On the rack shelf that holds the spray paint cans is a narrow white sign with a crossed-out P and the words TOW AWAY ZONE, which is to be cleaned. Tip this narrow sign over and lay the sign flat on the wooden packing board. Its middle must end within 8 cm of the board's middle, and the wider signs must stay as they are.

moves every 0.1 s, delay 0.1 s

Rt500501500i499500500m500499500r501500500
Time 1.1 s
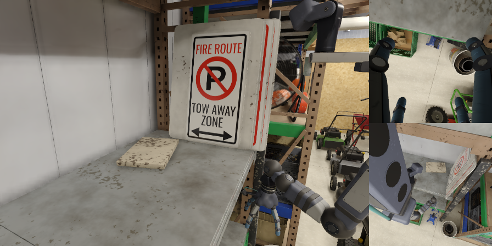C515 R587664450492600502586506551150t500414647i586500647m500586647r414500647e624621394

Rt500503500i495500501m500495501r505500501
Rt500517505i482500505m500482505r518500505
Rt500518505i482500505m500482505r518500505
Rt500516504i481500504m500481504r518500504
Rt500509501i481500502m500481502r512500501
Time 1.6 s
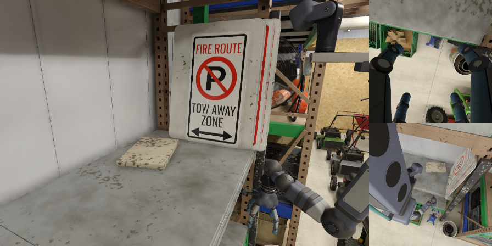C515 R587664450492600502586506551123t500431651i570500651m500570651r430500651e624621394

Rt500507500i481500501m500481501r508500500
Rt500506499i484500500m500481500r506500499
Rt500507499i488500499m500482499r506500499
Rt500509498i491500498m500482498r506500499
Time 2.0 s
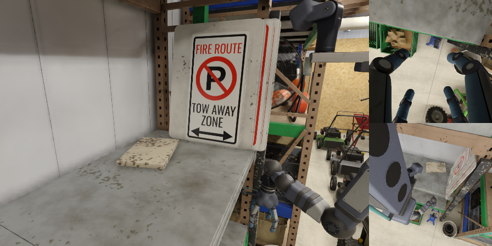C515 R587664450492600502586506551091t500440651i549500652m500547652r442500651e624621394

Rt500511497i493500498m500483497r506500498
Rt500512497i494500498m500485498r506500499
Rt500509497i494500497m500486497r506500498
Ri494500497m500487497r506500498
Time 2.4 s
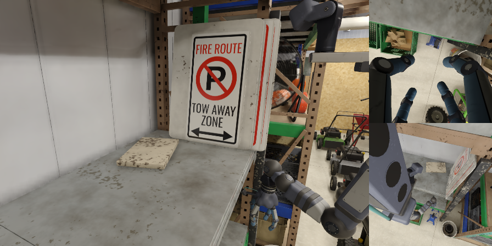C515 R587664450492600502586506551058t500454648i540500650m500528650r449500650e624621394

Ri495500497m500488497r506500498 B496501500
Rr505500498 B484505500
B469510500
B456515500
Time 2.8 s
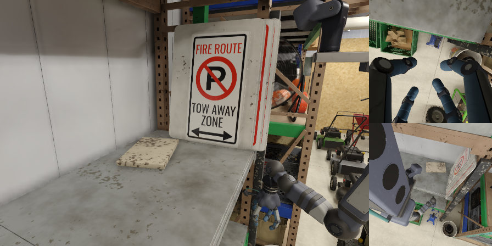C515 R590664447492600502586506551042t500457647i534500647m500515647r456500647e626621392

B449517500
B448518500
B452516500
B461513500
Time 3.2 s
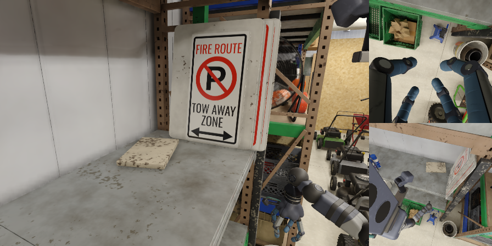C515 R606664431492600502586506551041t500457647i534500646m500514647r457500647e642621376

B474508500
hold
hold
hold
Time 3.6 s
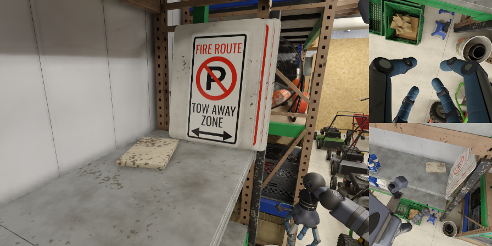C515 R613664424492600502586506551041t500457647i534500646m500514647r457500647e651621367

hold
hold
hold
R500498500
R500493500e500493500
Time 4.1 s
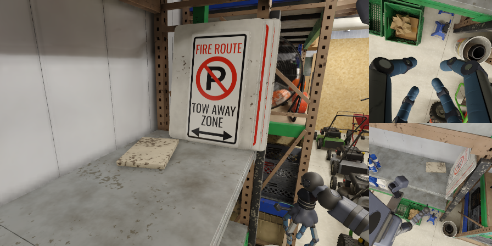C515 R613664424492600502586506551041t500457647i534500646m500514647r457500647e651621368

R500485500e500484500
R500479500e500479500
R500475500e499479501
R500475500e499479501
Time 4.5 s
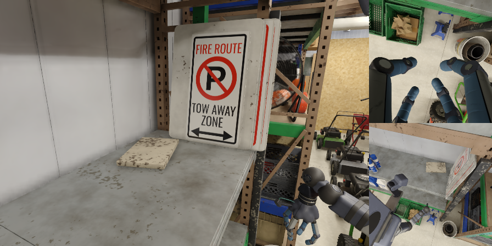C515 R613658424492600502586506551041t500457647i534500646m500514647r457500647e651615368

R500478500e500479500
R500480500e500479500
R500480500e500479500
R500479500e500479500
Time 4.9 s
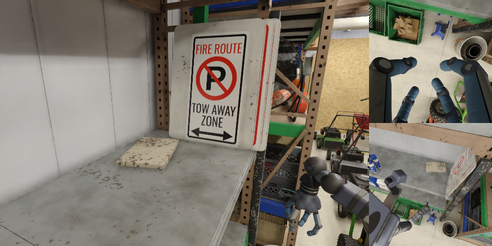C515 R613648424492600502586506551041t500457647i534500646m500514647r457500647e650606368

R500479500e500479500
R500481500e500479500
R500485500e501480498
R500493500e501487498
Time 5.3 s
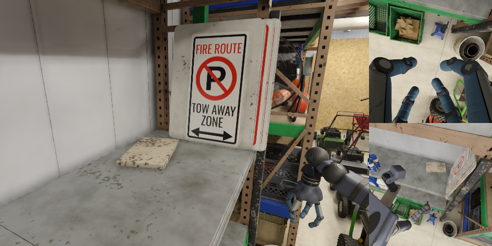C515 R613639424492600502586506551041t500457647i534500646m500514647r457500647e650597368

hold
hold
hold
hold
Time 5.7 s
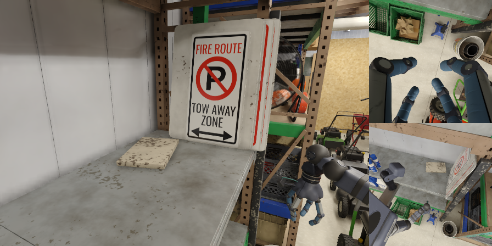C515 R613637424492600502586506551041t500457647i534500646m500514647r457500647e651594368

R497500507505498503500
R495500515511495506500
R495499520516493507500
R495497523518493506500
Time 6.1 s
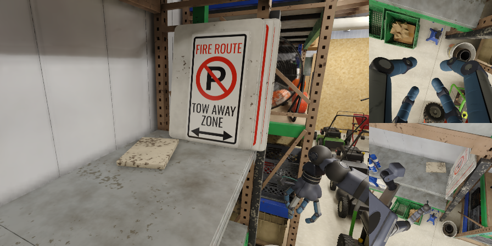C515 R611637429486598512583505555041t500457647i534500646m500514647r457500647e652594366

R495494524520492505500
R496491524520492504500
R499491518516494502500
R499492512512496501500
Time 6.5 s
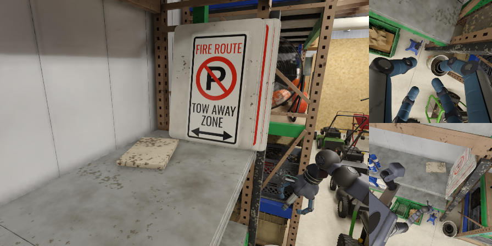C515 R609634440477590537576493564041t500457647i534500646m500514647r457500647e655595361

R498493509509497501500
R499493508508497500500e497500498
R500494508508497499500
R500491509511496499500
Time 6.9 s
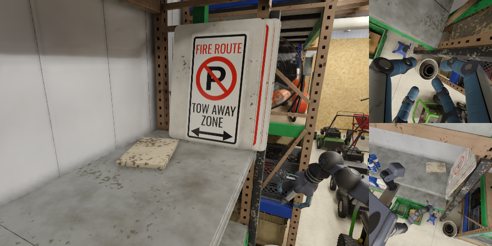C515 R608630444474584547573485567041t500457647i534500646m500514647r457500647e656596359

R501484516517494498500
R499475519522492497500
R498470518524491495500
R497467517524491493500
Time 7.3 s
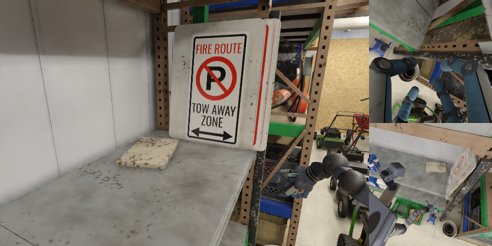C515 R608622451471570565565464567041t500457647i534500646m500514647r457500647e657596356

R496464516525491491500
R494460514525491489500
R492456511526492488500
R488451510527492486500
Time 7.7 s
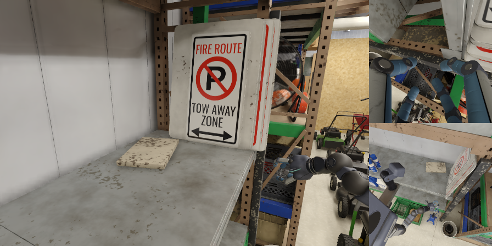C515 R606604458470547583548433556041t500457647i534500646m500514647r457500647e658596354

R485449508527492484500
R480446507526493483500
R476445504525494482500
R472445504523495481500
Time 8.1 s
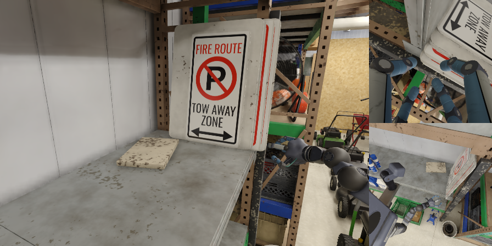C515 R599581462468520593523407528041t500457647i534500646m500514647r457500647e655596356

R470447504521496480500
R467449505519496480500
R466450505517497480500
R465450507515498480500
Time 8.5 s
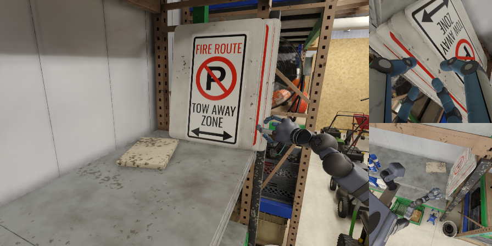C515 R585557464465501594493400499041t500457647i534500646m500514647r457500647e643593364

R465450510513498480500
R466450512512498480500
R467450514510499480500
R469449517509499480500
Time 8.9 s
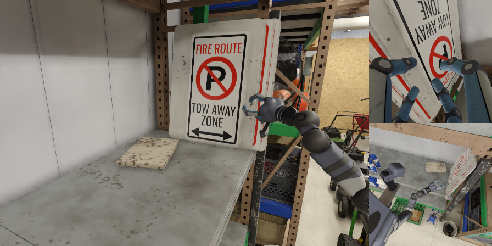C515 R570535468461494592464409479041t500457647i534500646m500514647r457500647e626584374

R473447520508499480500
R477447521507499480500
R480446522506499480500
R485445524505499479500
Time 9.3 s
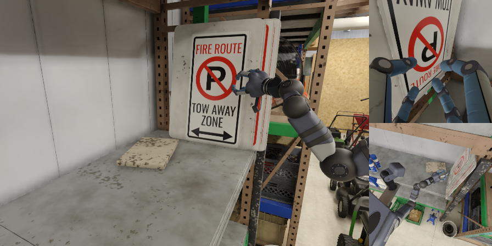C515 R559512477459496591440426469041t500457647i534500646m500514647r457500647e609566386

R490443524504499479500
R495442524504499479500
R499441523504499478500
R503441521503498476500
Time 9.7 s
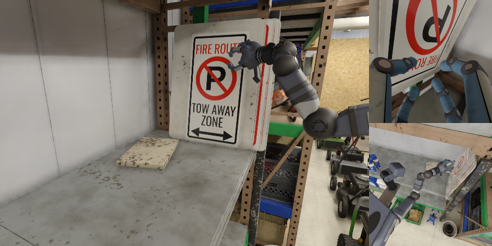C515 R555488488458503590420451464041t500457647i534500646m500514647r457500647e599539398

R508440518502497475500
R511444514502497476500
R512453509502497478500
R509468504501497483500
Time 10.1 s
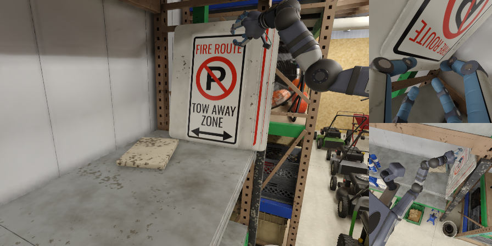C515 R558464495457515589410484460041t500457647i534500646m500514647r457500647e600506405

R505485501500498492500
R501497500
hold
hold
R498498510500501501500
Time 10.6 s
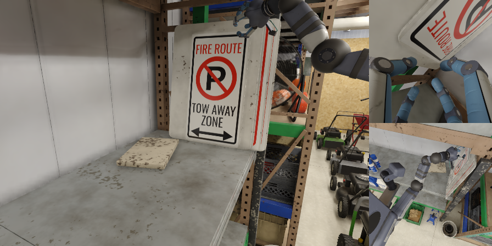C515 R560458496457520588410494458041t500457647i534500646m500514647r457500647e602493405

R496496521499502502500
R498493526499502502500
R499492525499501502500
R501496519
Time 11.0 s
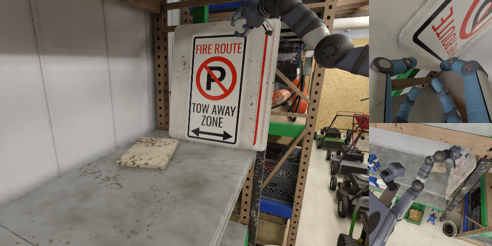C515 R559456503459520589409492460041t500457647i534500646m500514647r457500647e606489408

R501501512
R500504506
R500505502
R500506500t500499500
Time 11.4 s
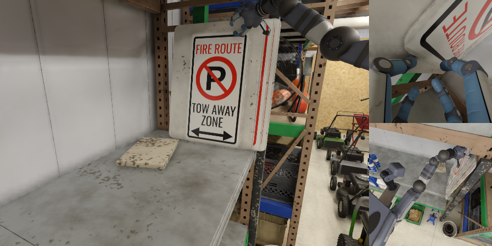C515 R559456509459520589409491460040t500458647i534500646m500514647r457500647e610485410

R499505499t500498500
R498504497t500497500
R498504495500500500500t500497501
R496504492501499500500t500497501
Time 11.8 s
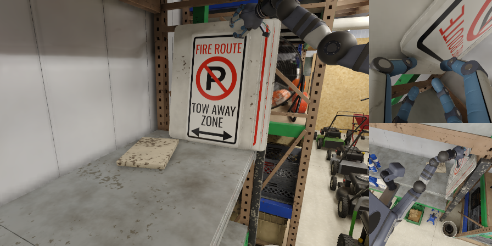C515 R559457508459519589409491460041t500457646i534500646m500514647r457500647e609488410

R495503488502498501500
R493503484503497501500t500501500
R492503481504497501500t500504499
R491503478504497501500t500505498
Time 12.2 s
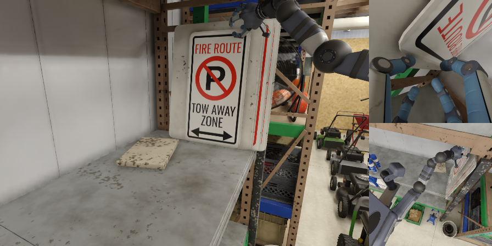C515 R557457503456515589410493457043t500454647i534500646m500514647r457500647e606495409

R489504477504496501500t500506498
R489504477504496501500t500505498
R489504476504496500500t500503500
R489505477504496500500t500501501
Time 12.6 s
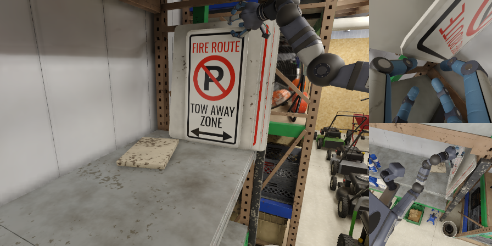C515 R553457494452508587412495452039t500459645i534500646m500514647r457500647e601503406

R489504478504496501500t500498502
R489503478504496501500t500495503
R491501479504496500500t500494502
R492498482503496500500t500494501
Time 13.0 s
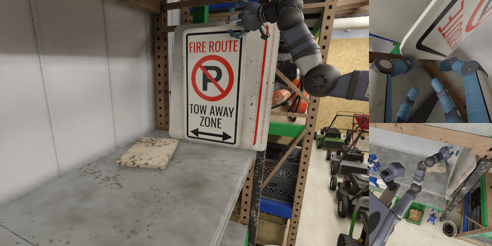C515 R549457484447501585415499447040t500458647i534500646m500514647r457500647e597510402

R494495486502497500500t500497499
R497497489502497500500t500501498
R499501491502497501500t500504499
R502507496503498503500
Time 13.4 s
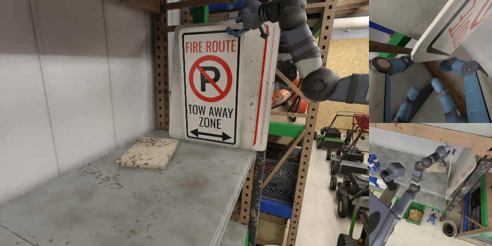C515 R546456477443498582418502443045t500453647i534500646m500514647r457500647e595513400

R504512500503497505500t500502500i500498500
R505515500499496509500i499496501
R506515500496495513500i499496501
R505513500494495515500i499496501
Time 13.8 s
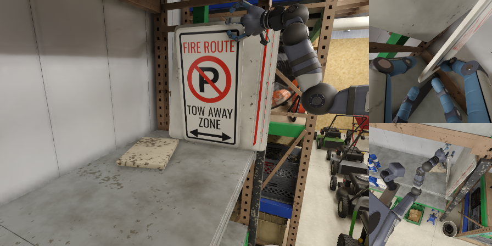C515 R547460476440492579421496439041t500457647i533500647m500514647r457500647e598524403

R505512500493494515500i500497500
R504511498493494515500i501499500
R504511497493494515500i502502499
R503508496493493515500i502504499
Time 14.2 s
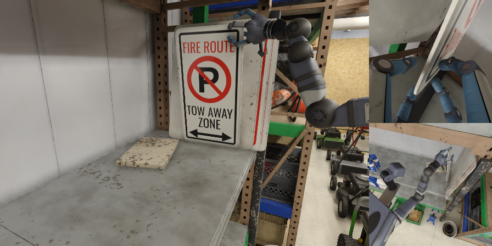C515 R550465476436486576429473435041t500457647i533497647m500514647r457500647e606535407

R502507496493492514500i502505498
R502507496493492514500i500502500
R502506496493493513500i499499500m499498499
R501504497493494511500i499498501m499497499
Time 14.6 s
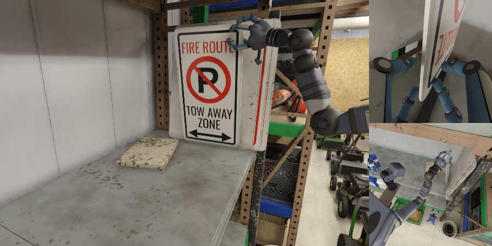C515 R551469474432479571444452432042t500457647i534502646m500515647r457500647e613542410

R501501498495495509500m499496499
R500501499497497505500m499495498
Rm498495498
Rm498496498
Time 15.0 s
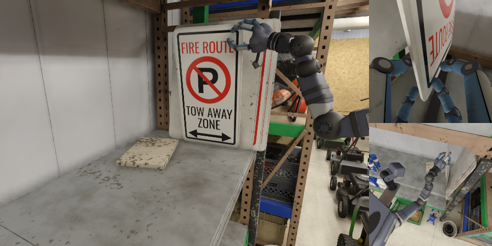C515 R551470473430476568456440433041t500457647i534501647m500513647r457500647e615545411

Rm499499499
Rm500501500
Rm501504501
Rt500506500i494499500m501506502r506500500
Rt500512503i493499501m501506501r507500502
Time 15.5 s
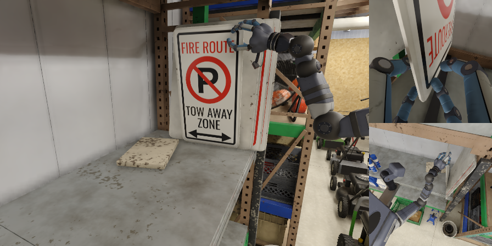C515 R551470473430476567456440433040t500457647i534501647m500513646r457500647e616545411

Rt500516501i493500501m500505501r512500499
Rt500518498i492500501m499501500r514500497
Rt500522495i492500501m497496500r515500496
Rt500521494i491500500m496492500r513500497
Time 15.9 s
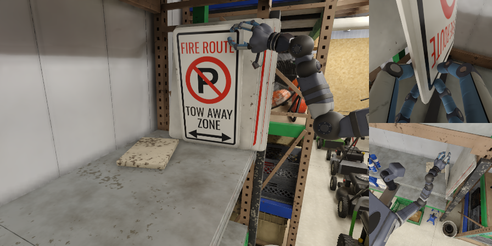C515 R551470473430476567456440433029t500473648i526500648m501519647r468500646e616545411

Rt500520493i490500498m496492500r512500497
Rt500519491m497490498r511500497
Rt500519492m496487495r511500497
Rt500519491i493499498m495487494r511500496
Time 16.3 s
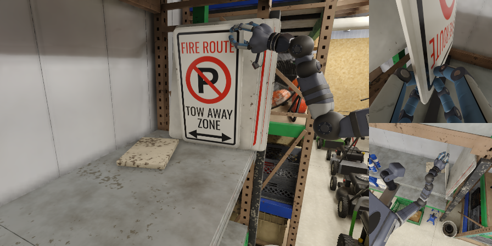C515 R551470473430476567456440433011t500491644i517501648m501517650r483500643e616545411

Rt500520489i490497496m495489494r511500495
Rt500520488i487495495m494490495r511500495
R501498500i486492494m493489495r512499495
hold
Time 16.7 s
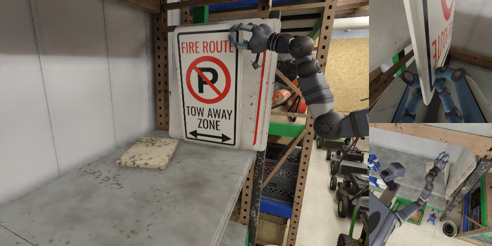C515 R551470473430476567456440433009t500495645i517504648m501520650r490501641e616545411

R499499495501500501500
R496500489501499500500
R492502482503498499500
R489504476505497498500
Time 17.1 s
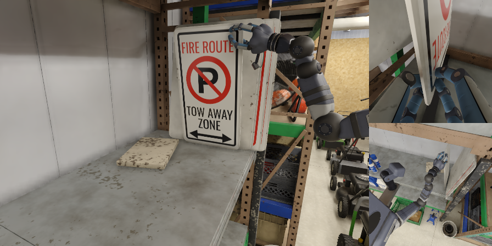C515 R550471470429476566457441432008t500496645i517503648m501520650r491501642e615546410

R486508470507497496500
R484510466508497495500
R482513462509497495500
R482516460510496494500
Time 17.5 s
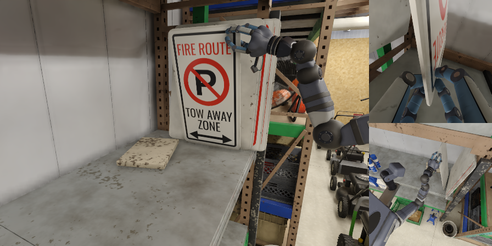C515 R544474458424474560457450424007t500496645i516503648m500520650r491502642e613551405

R482519459510496494500
R482520460510496493500
R481523461510496493500
R482524463510496493500
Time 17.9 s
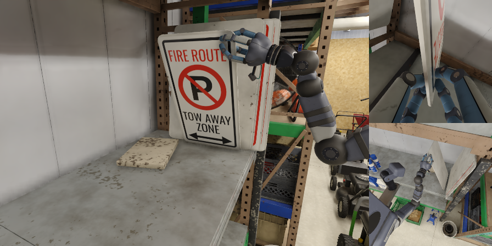C515 R535482439418473551458467415007t500497644i516503648m500520650r491502642e610559394

R482526464509496493500
R483527465509496492500
R483529465509496492500
R483530467510496492500
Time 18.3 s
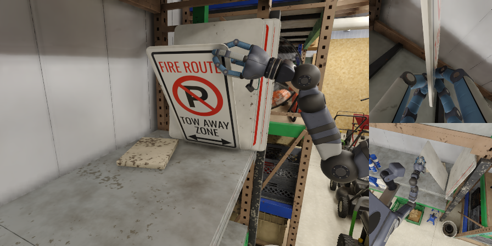C515 R528493423412476542461484409007t500497644i516503648m500520650r491503642e610567384

R482531468510496492500
R480532470509496492500
R476534473509496492500
R473536476509497492500
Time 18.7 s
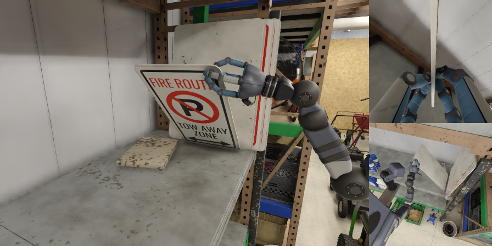C515 R520507408407482533466502406006t500498644i515503648m499520650r491503641e612574375

R470537478509497492500
R468537479509497491500
R468538481509497491500
R468540483509497491500
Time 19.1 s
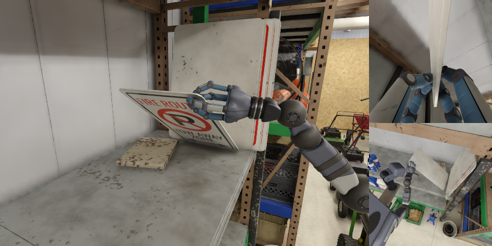C515 R507524398404490527472519406006t500498644i515503648m499520650r491504641e612577367

R469541485508497491500
R471541486508498491500
R474542487509498491500
R477543487509498491500
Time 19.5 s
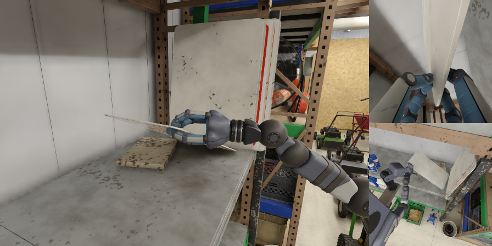C515 R493542391403501522479535409005t500499643i515503648m499520650r491504641e610576363

R483537489508498493500
R489530490506498494500
R494521493504499495500
R497513495502499497500
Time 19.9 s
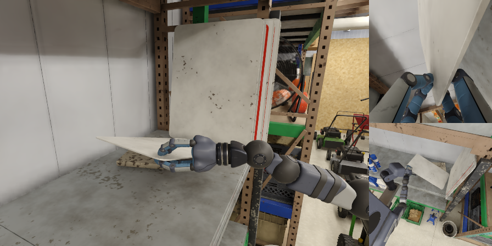C515 R486559387403509521486547413005t500499643i515503648m499520650r491504641e608576360

R498506497501499499500
R499502499i498496498r513496492
Ri497493497
Ri496490496r513495493
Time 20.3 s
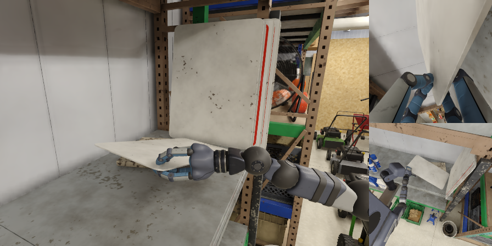C515 R485564385403512521488550414004t500499643i516503648m500520650r491505641e608576360

Ri493488495
R500498500500500500500i490488495 B503506496
Ri487488494 B509518488
B516533480
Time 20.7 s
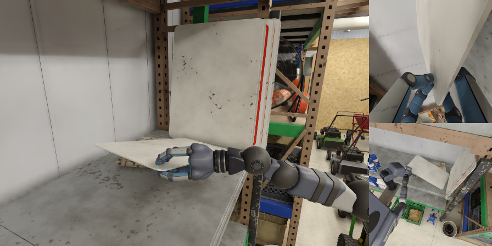C515 R484564386403512521488550414004t500500643i517502647m500519650r492505641e608576359

B521544473
B523549470
B522547471
B519540475
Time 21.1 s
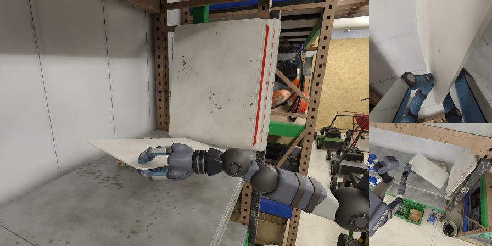C515 R471564388405512529480550416004t500499643i517502647m500519650r492505641e594576352

B514529482
B507515491
hold
hold
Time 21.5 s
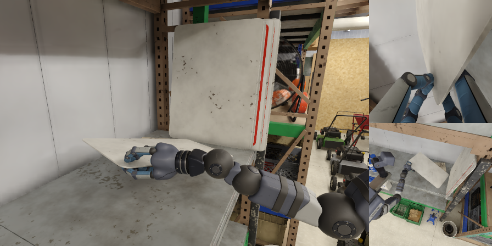C515 R463563389407512533477550417004t500499643i517502647m500519650r492505641e582576347

hold
hold
hold
R499504499501500499500
R499509497502499498500
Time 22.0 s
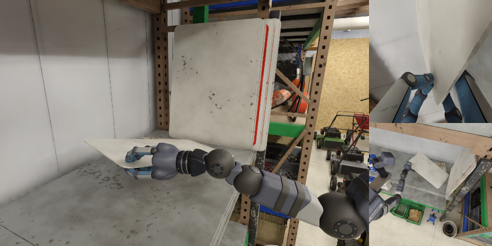C515 R464563389406512533477550417004t500499643i517502647m500519650r492505641e583576347

R498515496502499496500
R497519495503499495500
R497521495503499494500
R497522495503499493500
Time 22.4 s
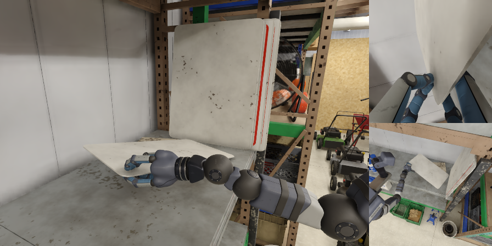C515 R463570387407516533480554418004t500499643i517502647m500519650r492505641e583576346

R497522496503499493500
R497523496503498492500
R498522497502499492500i495496499
R498518498501499492500i493494498
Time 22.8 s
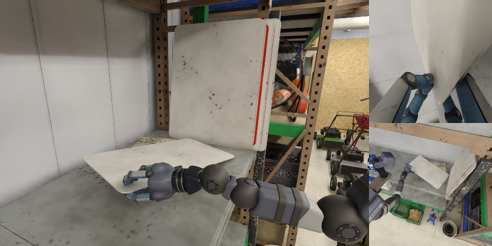C515 R462581386409524533487559421004t500499643i517502647m500519650r492505641e582576345

R498514498501499492500i490492497
R498511498500499493500i487490495
R499508498500499494500i485488493
R499505500500499495500i484488491
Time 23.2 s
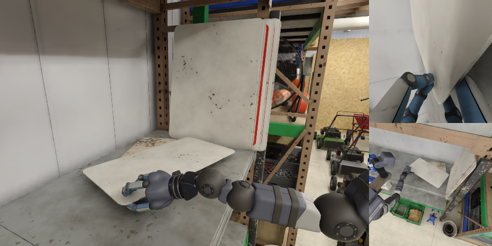C515 R461588385412533533494562421004t500499643i517502648m501519650r492505641e580574344

R499504500499499496500
R500504500499500496500i496497497
Ri493495496
Ri490493495
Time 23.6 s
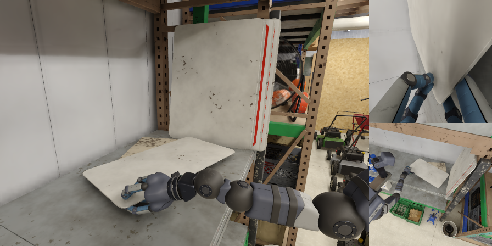C515 R461590385412535533495562421005t500499644i517502648m501519650r492505641e579574344

R500500500500499497500i486490494
Ri487488494
Rt500498499i495497499m499493496r495497505
R500500500t500481503i498497499m499496495r491498505
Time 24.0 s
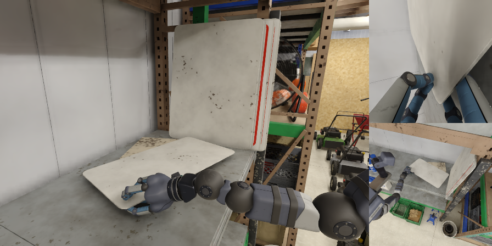C515 R461590385412535533496562422005t500499644i517503647m501519650r492505641e580574344

R501500500t500475504i502497499m498500495r488498505
R503497499499499496500t500472502i506497498m498505495r488498502
R505497497498499495500t500486500i512497499m498511497r488498501
R511497494497499495500i515497499m500513500r488498500
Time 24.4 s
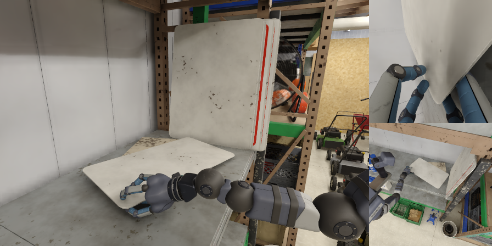C515 R462590384413538532498561421028t500474647i519501646m500518645r481502646e580574344

R517497490497497494500t500497500i517497499m501513502r489499500
R522498486498496495500t500494500i519498499m500513502r489499500
R524498485499497498500t500491500i520500499m499515502r489499500
R524497485500497499500t500490500i520501499m500512501r488500500
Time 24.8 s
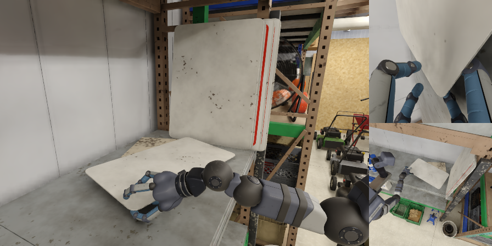C515 R468589380415545527504558419051t500466646i536497645m500533645r468500647e584578344

R522494486501496500500t500489500i521502499m500511500r488500500
R517487489502497503500i517503500m500506500
R512478492502498506500i511503501
R507468495504498508500i502502502
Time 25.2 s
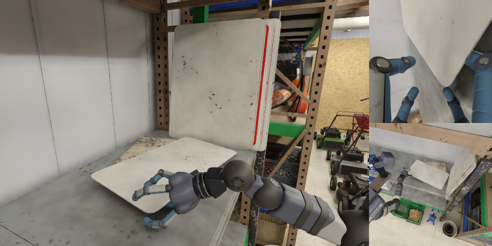C515 R478586374413543524507560420077t500454646i558499644m500547646r455500647e592584342

R504463498505498509500i495500502
R502466500505498509500i490499502
R500471501505498508500i487497502
R499483500503499505500i486496501
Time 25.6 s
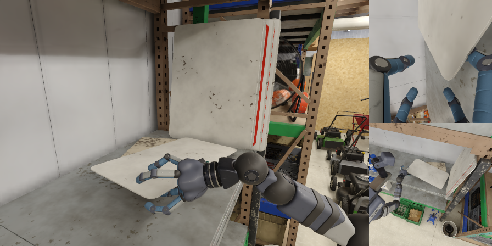C515 R480572373407530523501565424079t500452646i563503645m500547647r453500647e595585342

Ri486496501
Ri486496500
R500499500i487496500
Ri489495499
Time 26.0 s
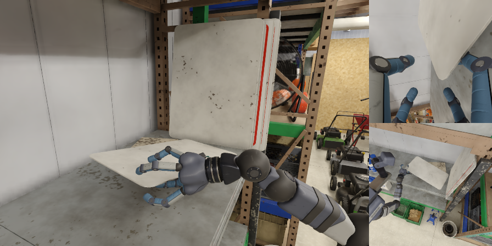C515 R480568373406525523499566425079t500452646i552502647m500547647r453500647e595585342

Ri490495499
hold
hold
hold
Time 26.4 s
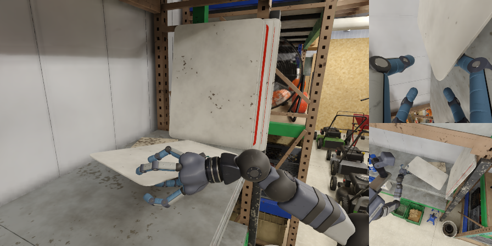C515 R480568373406525523499566425079t500452646i547500647m500547647r453500647e595585342

Ri494496499
hold
Ri495496499
hold
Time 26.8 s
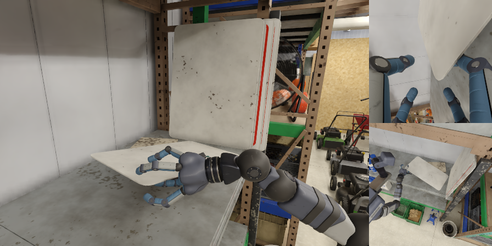C515 R480568373406525523499566425079t500452646i546500647m500547647r453500647e595585342

Ri496496499
R496499501
R491500501500501499500
R483503502500503498500i496496499
R477507503501504497500
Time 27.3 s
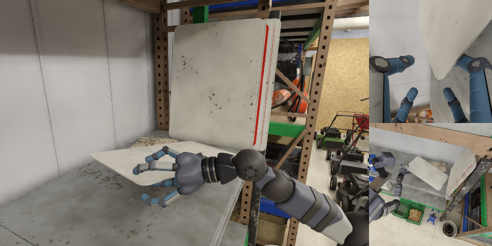C515 R477568373406526524499566425079t500452646i547500647m500547647r453500647e593584342

R470509505501505496500i496497499
R465512507500505496500i497497499
R462514507500506496500
R464516508500507495500
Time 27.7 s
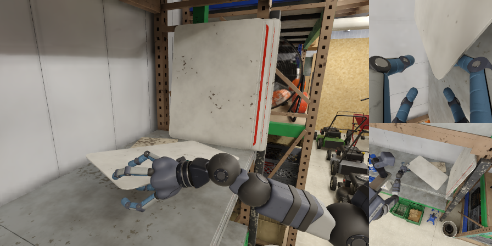C515 R463573375410530531497566425079t500452646i546500646m500547647r453500647e583578340

R470516507500506495500i497497500
R476516507500505496500
R484516506500505497500
R490514504500504497500i498497500
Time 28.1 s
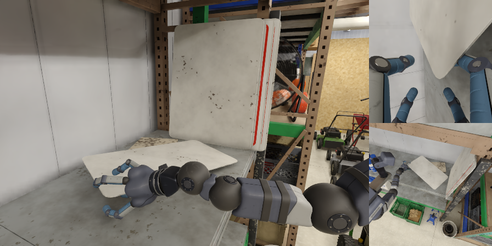C515 R451581379415536538494566425079t500452646i547500646m500547647r453500647e570565339

R495514501i498496500
R498511501500501498500
R500508500
R500505500i499498500
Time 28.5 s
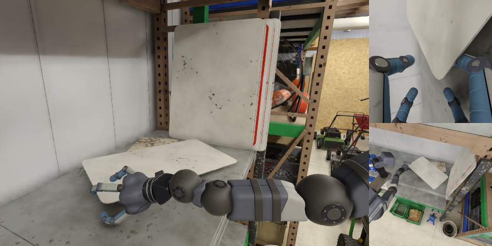C515 R449586379417538541493566425079t500452646i546498646m500547647r453500647e566560339

R500504500i500501500
Ri502503500
hold
Ri502502500
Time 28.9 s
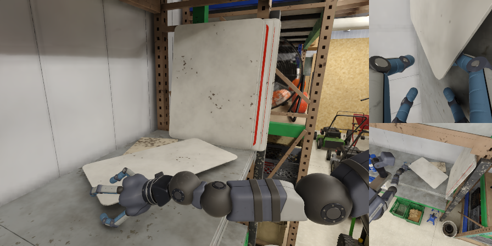C515 R449587379417538541493566425079t500452646i546499646m500547647r453500647e566560339

Rt500499500i502501500m500502500r498500500
R502500499t500495500i505501500m500505500r495500500
R504500498t500492500i509500500m500509500r492500500
R509499496t500490500i511500500m500512500r489500500
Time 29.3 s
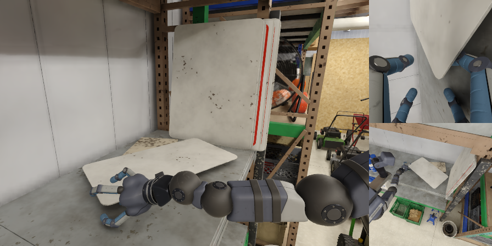C515 R450587379417538541493566425084t500449646i550500646m500550647r450500647e566560338

R514499494t500489500i513500500m500516499r488500500
R518497491500501500500t500489500i514500500m501519499r488500500
R521494490500502500500t500491500i515501499m502519498r491500500
R528493496500503499500i512501499m502516498
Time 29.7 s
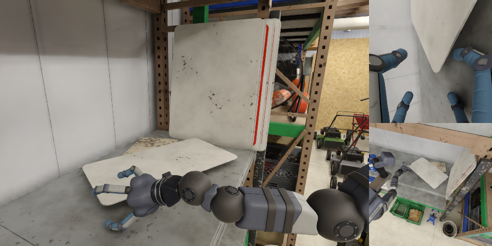C515 R456585376417538541492566425113t500436646i564499647m498565647r436500647e571567336

R533491506499504498500i504501499
R537490515499505498500i498500500m502506499
R539489522499506498500m501497501
R540492527499507498500m500492502
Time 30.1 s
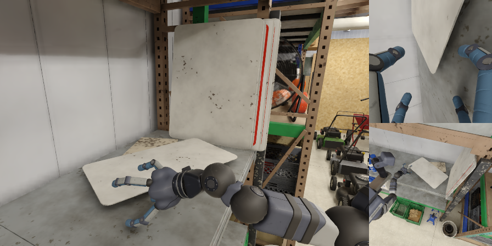C515 R471582380421541546490565425129t500433646i570500646m501577645r433500647e579575334

R539493531499507498500m499491502
R539495533499507498500
R538497535499507498500
R535499535499506497500
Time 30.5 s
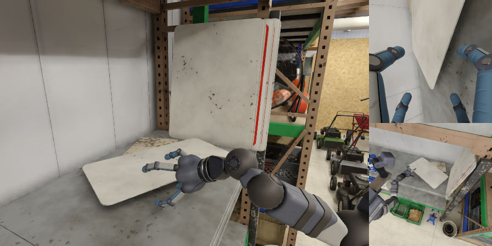C515 R488579393427544552484564425121t500432646i569500646m500569647r433500647e585580337

R532501535499506498500
R527502531499505499500
R521503525499503499500
R512502518500502499500
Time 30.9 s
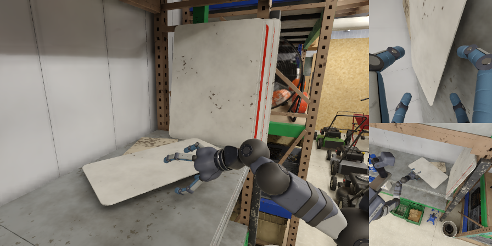C515 R501580407432546557480563425120t500432646i568500646m500568647r433500647e590582342

R506502512
R502502506
hold
hold
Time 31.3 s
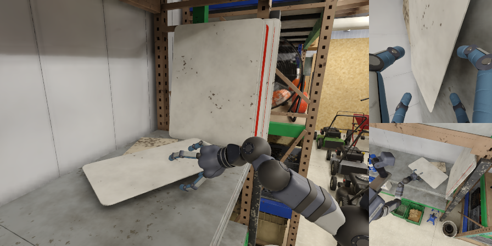C515 R504580412433547558480563425120t500432646i568500646m500568647r433500647e592583345

R497500504
R495501508
R494501512
R494501516
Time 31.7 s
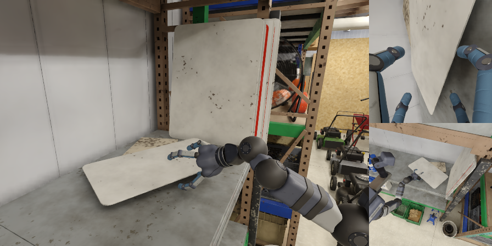C515 R503581414433547558480563425120t500432646i568500646m500568647r433500647e592583346

R494499523
R494499528500500500500i498498501
R493499531
R492499534
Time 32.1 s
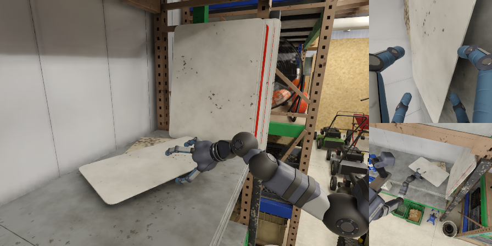C515 R500581424434547558480563425120t500432646i569501646m500568647r433500647e590580352

R491499536500496501500
R491499536500491501500i499496501
R492499534501488500500
R491499532501487500500i498497500m500499500
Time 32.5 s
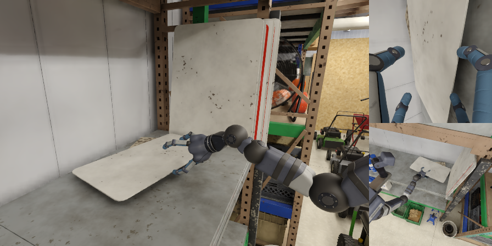C515 R496581439429548553485563424120t500432646i568501647m500569647r433500647e590574365

R490499529500487501500i498497500
R489499524500489501500
R489499517500493500500
R489499510500497500500i497498500
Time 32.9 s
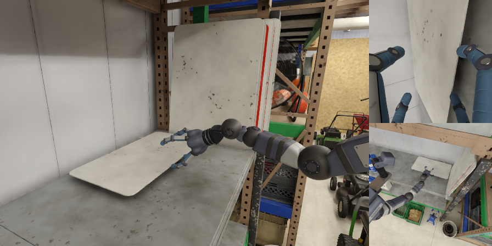C515 R492581450422547540498563422120t500432646i569500647m500568647r433500647e590561380

R495498503
R502498499
R511495495i496498500
R517492492i498500500
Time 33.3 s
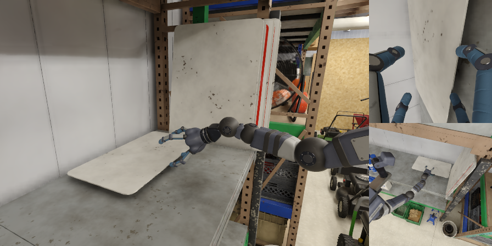C515 R491580451421547539499563422120t500432646i567498647m500568647r433500647e588557383

R522484489i501502500
R524475487
R524469488
R521467490
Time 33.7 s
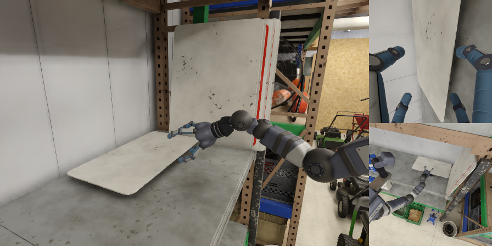C515 R501572446421547540499563422120t500432646i567500647m500568647r433500647e594564382

R516472493
R510480496
R505489498
hold
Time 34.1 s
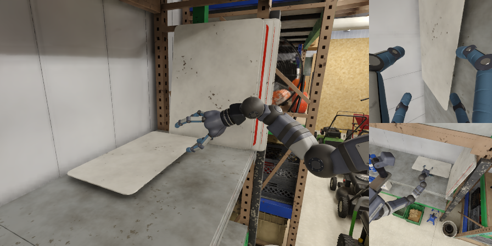C515 R507561444421547540498563422120t500432646i567500647m500568647r433500647e597563385

hold
hold
hold
hold
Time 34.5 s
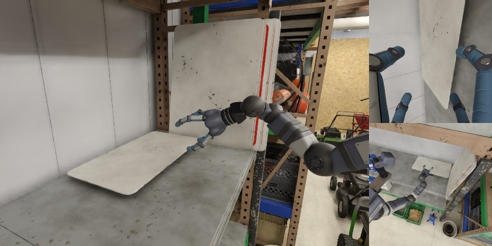C515 R507561443421547539499563422120t500432646i567500647m500568647r433500647e597562386

hold
hold
hold
hold
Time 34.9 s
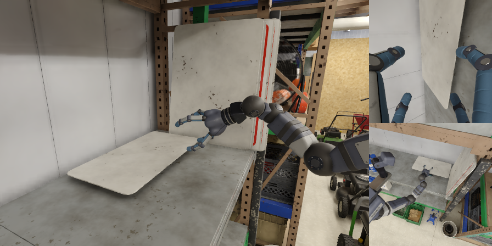C515 R507561443421547539499563422120t500432646i567500647m500568647r433500647e597562386

done
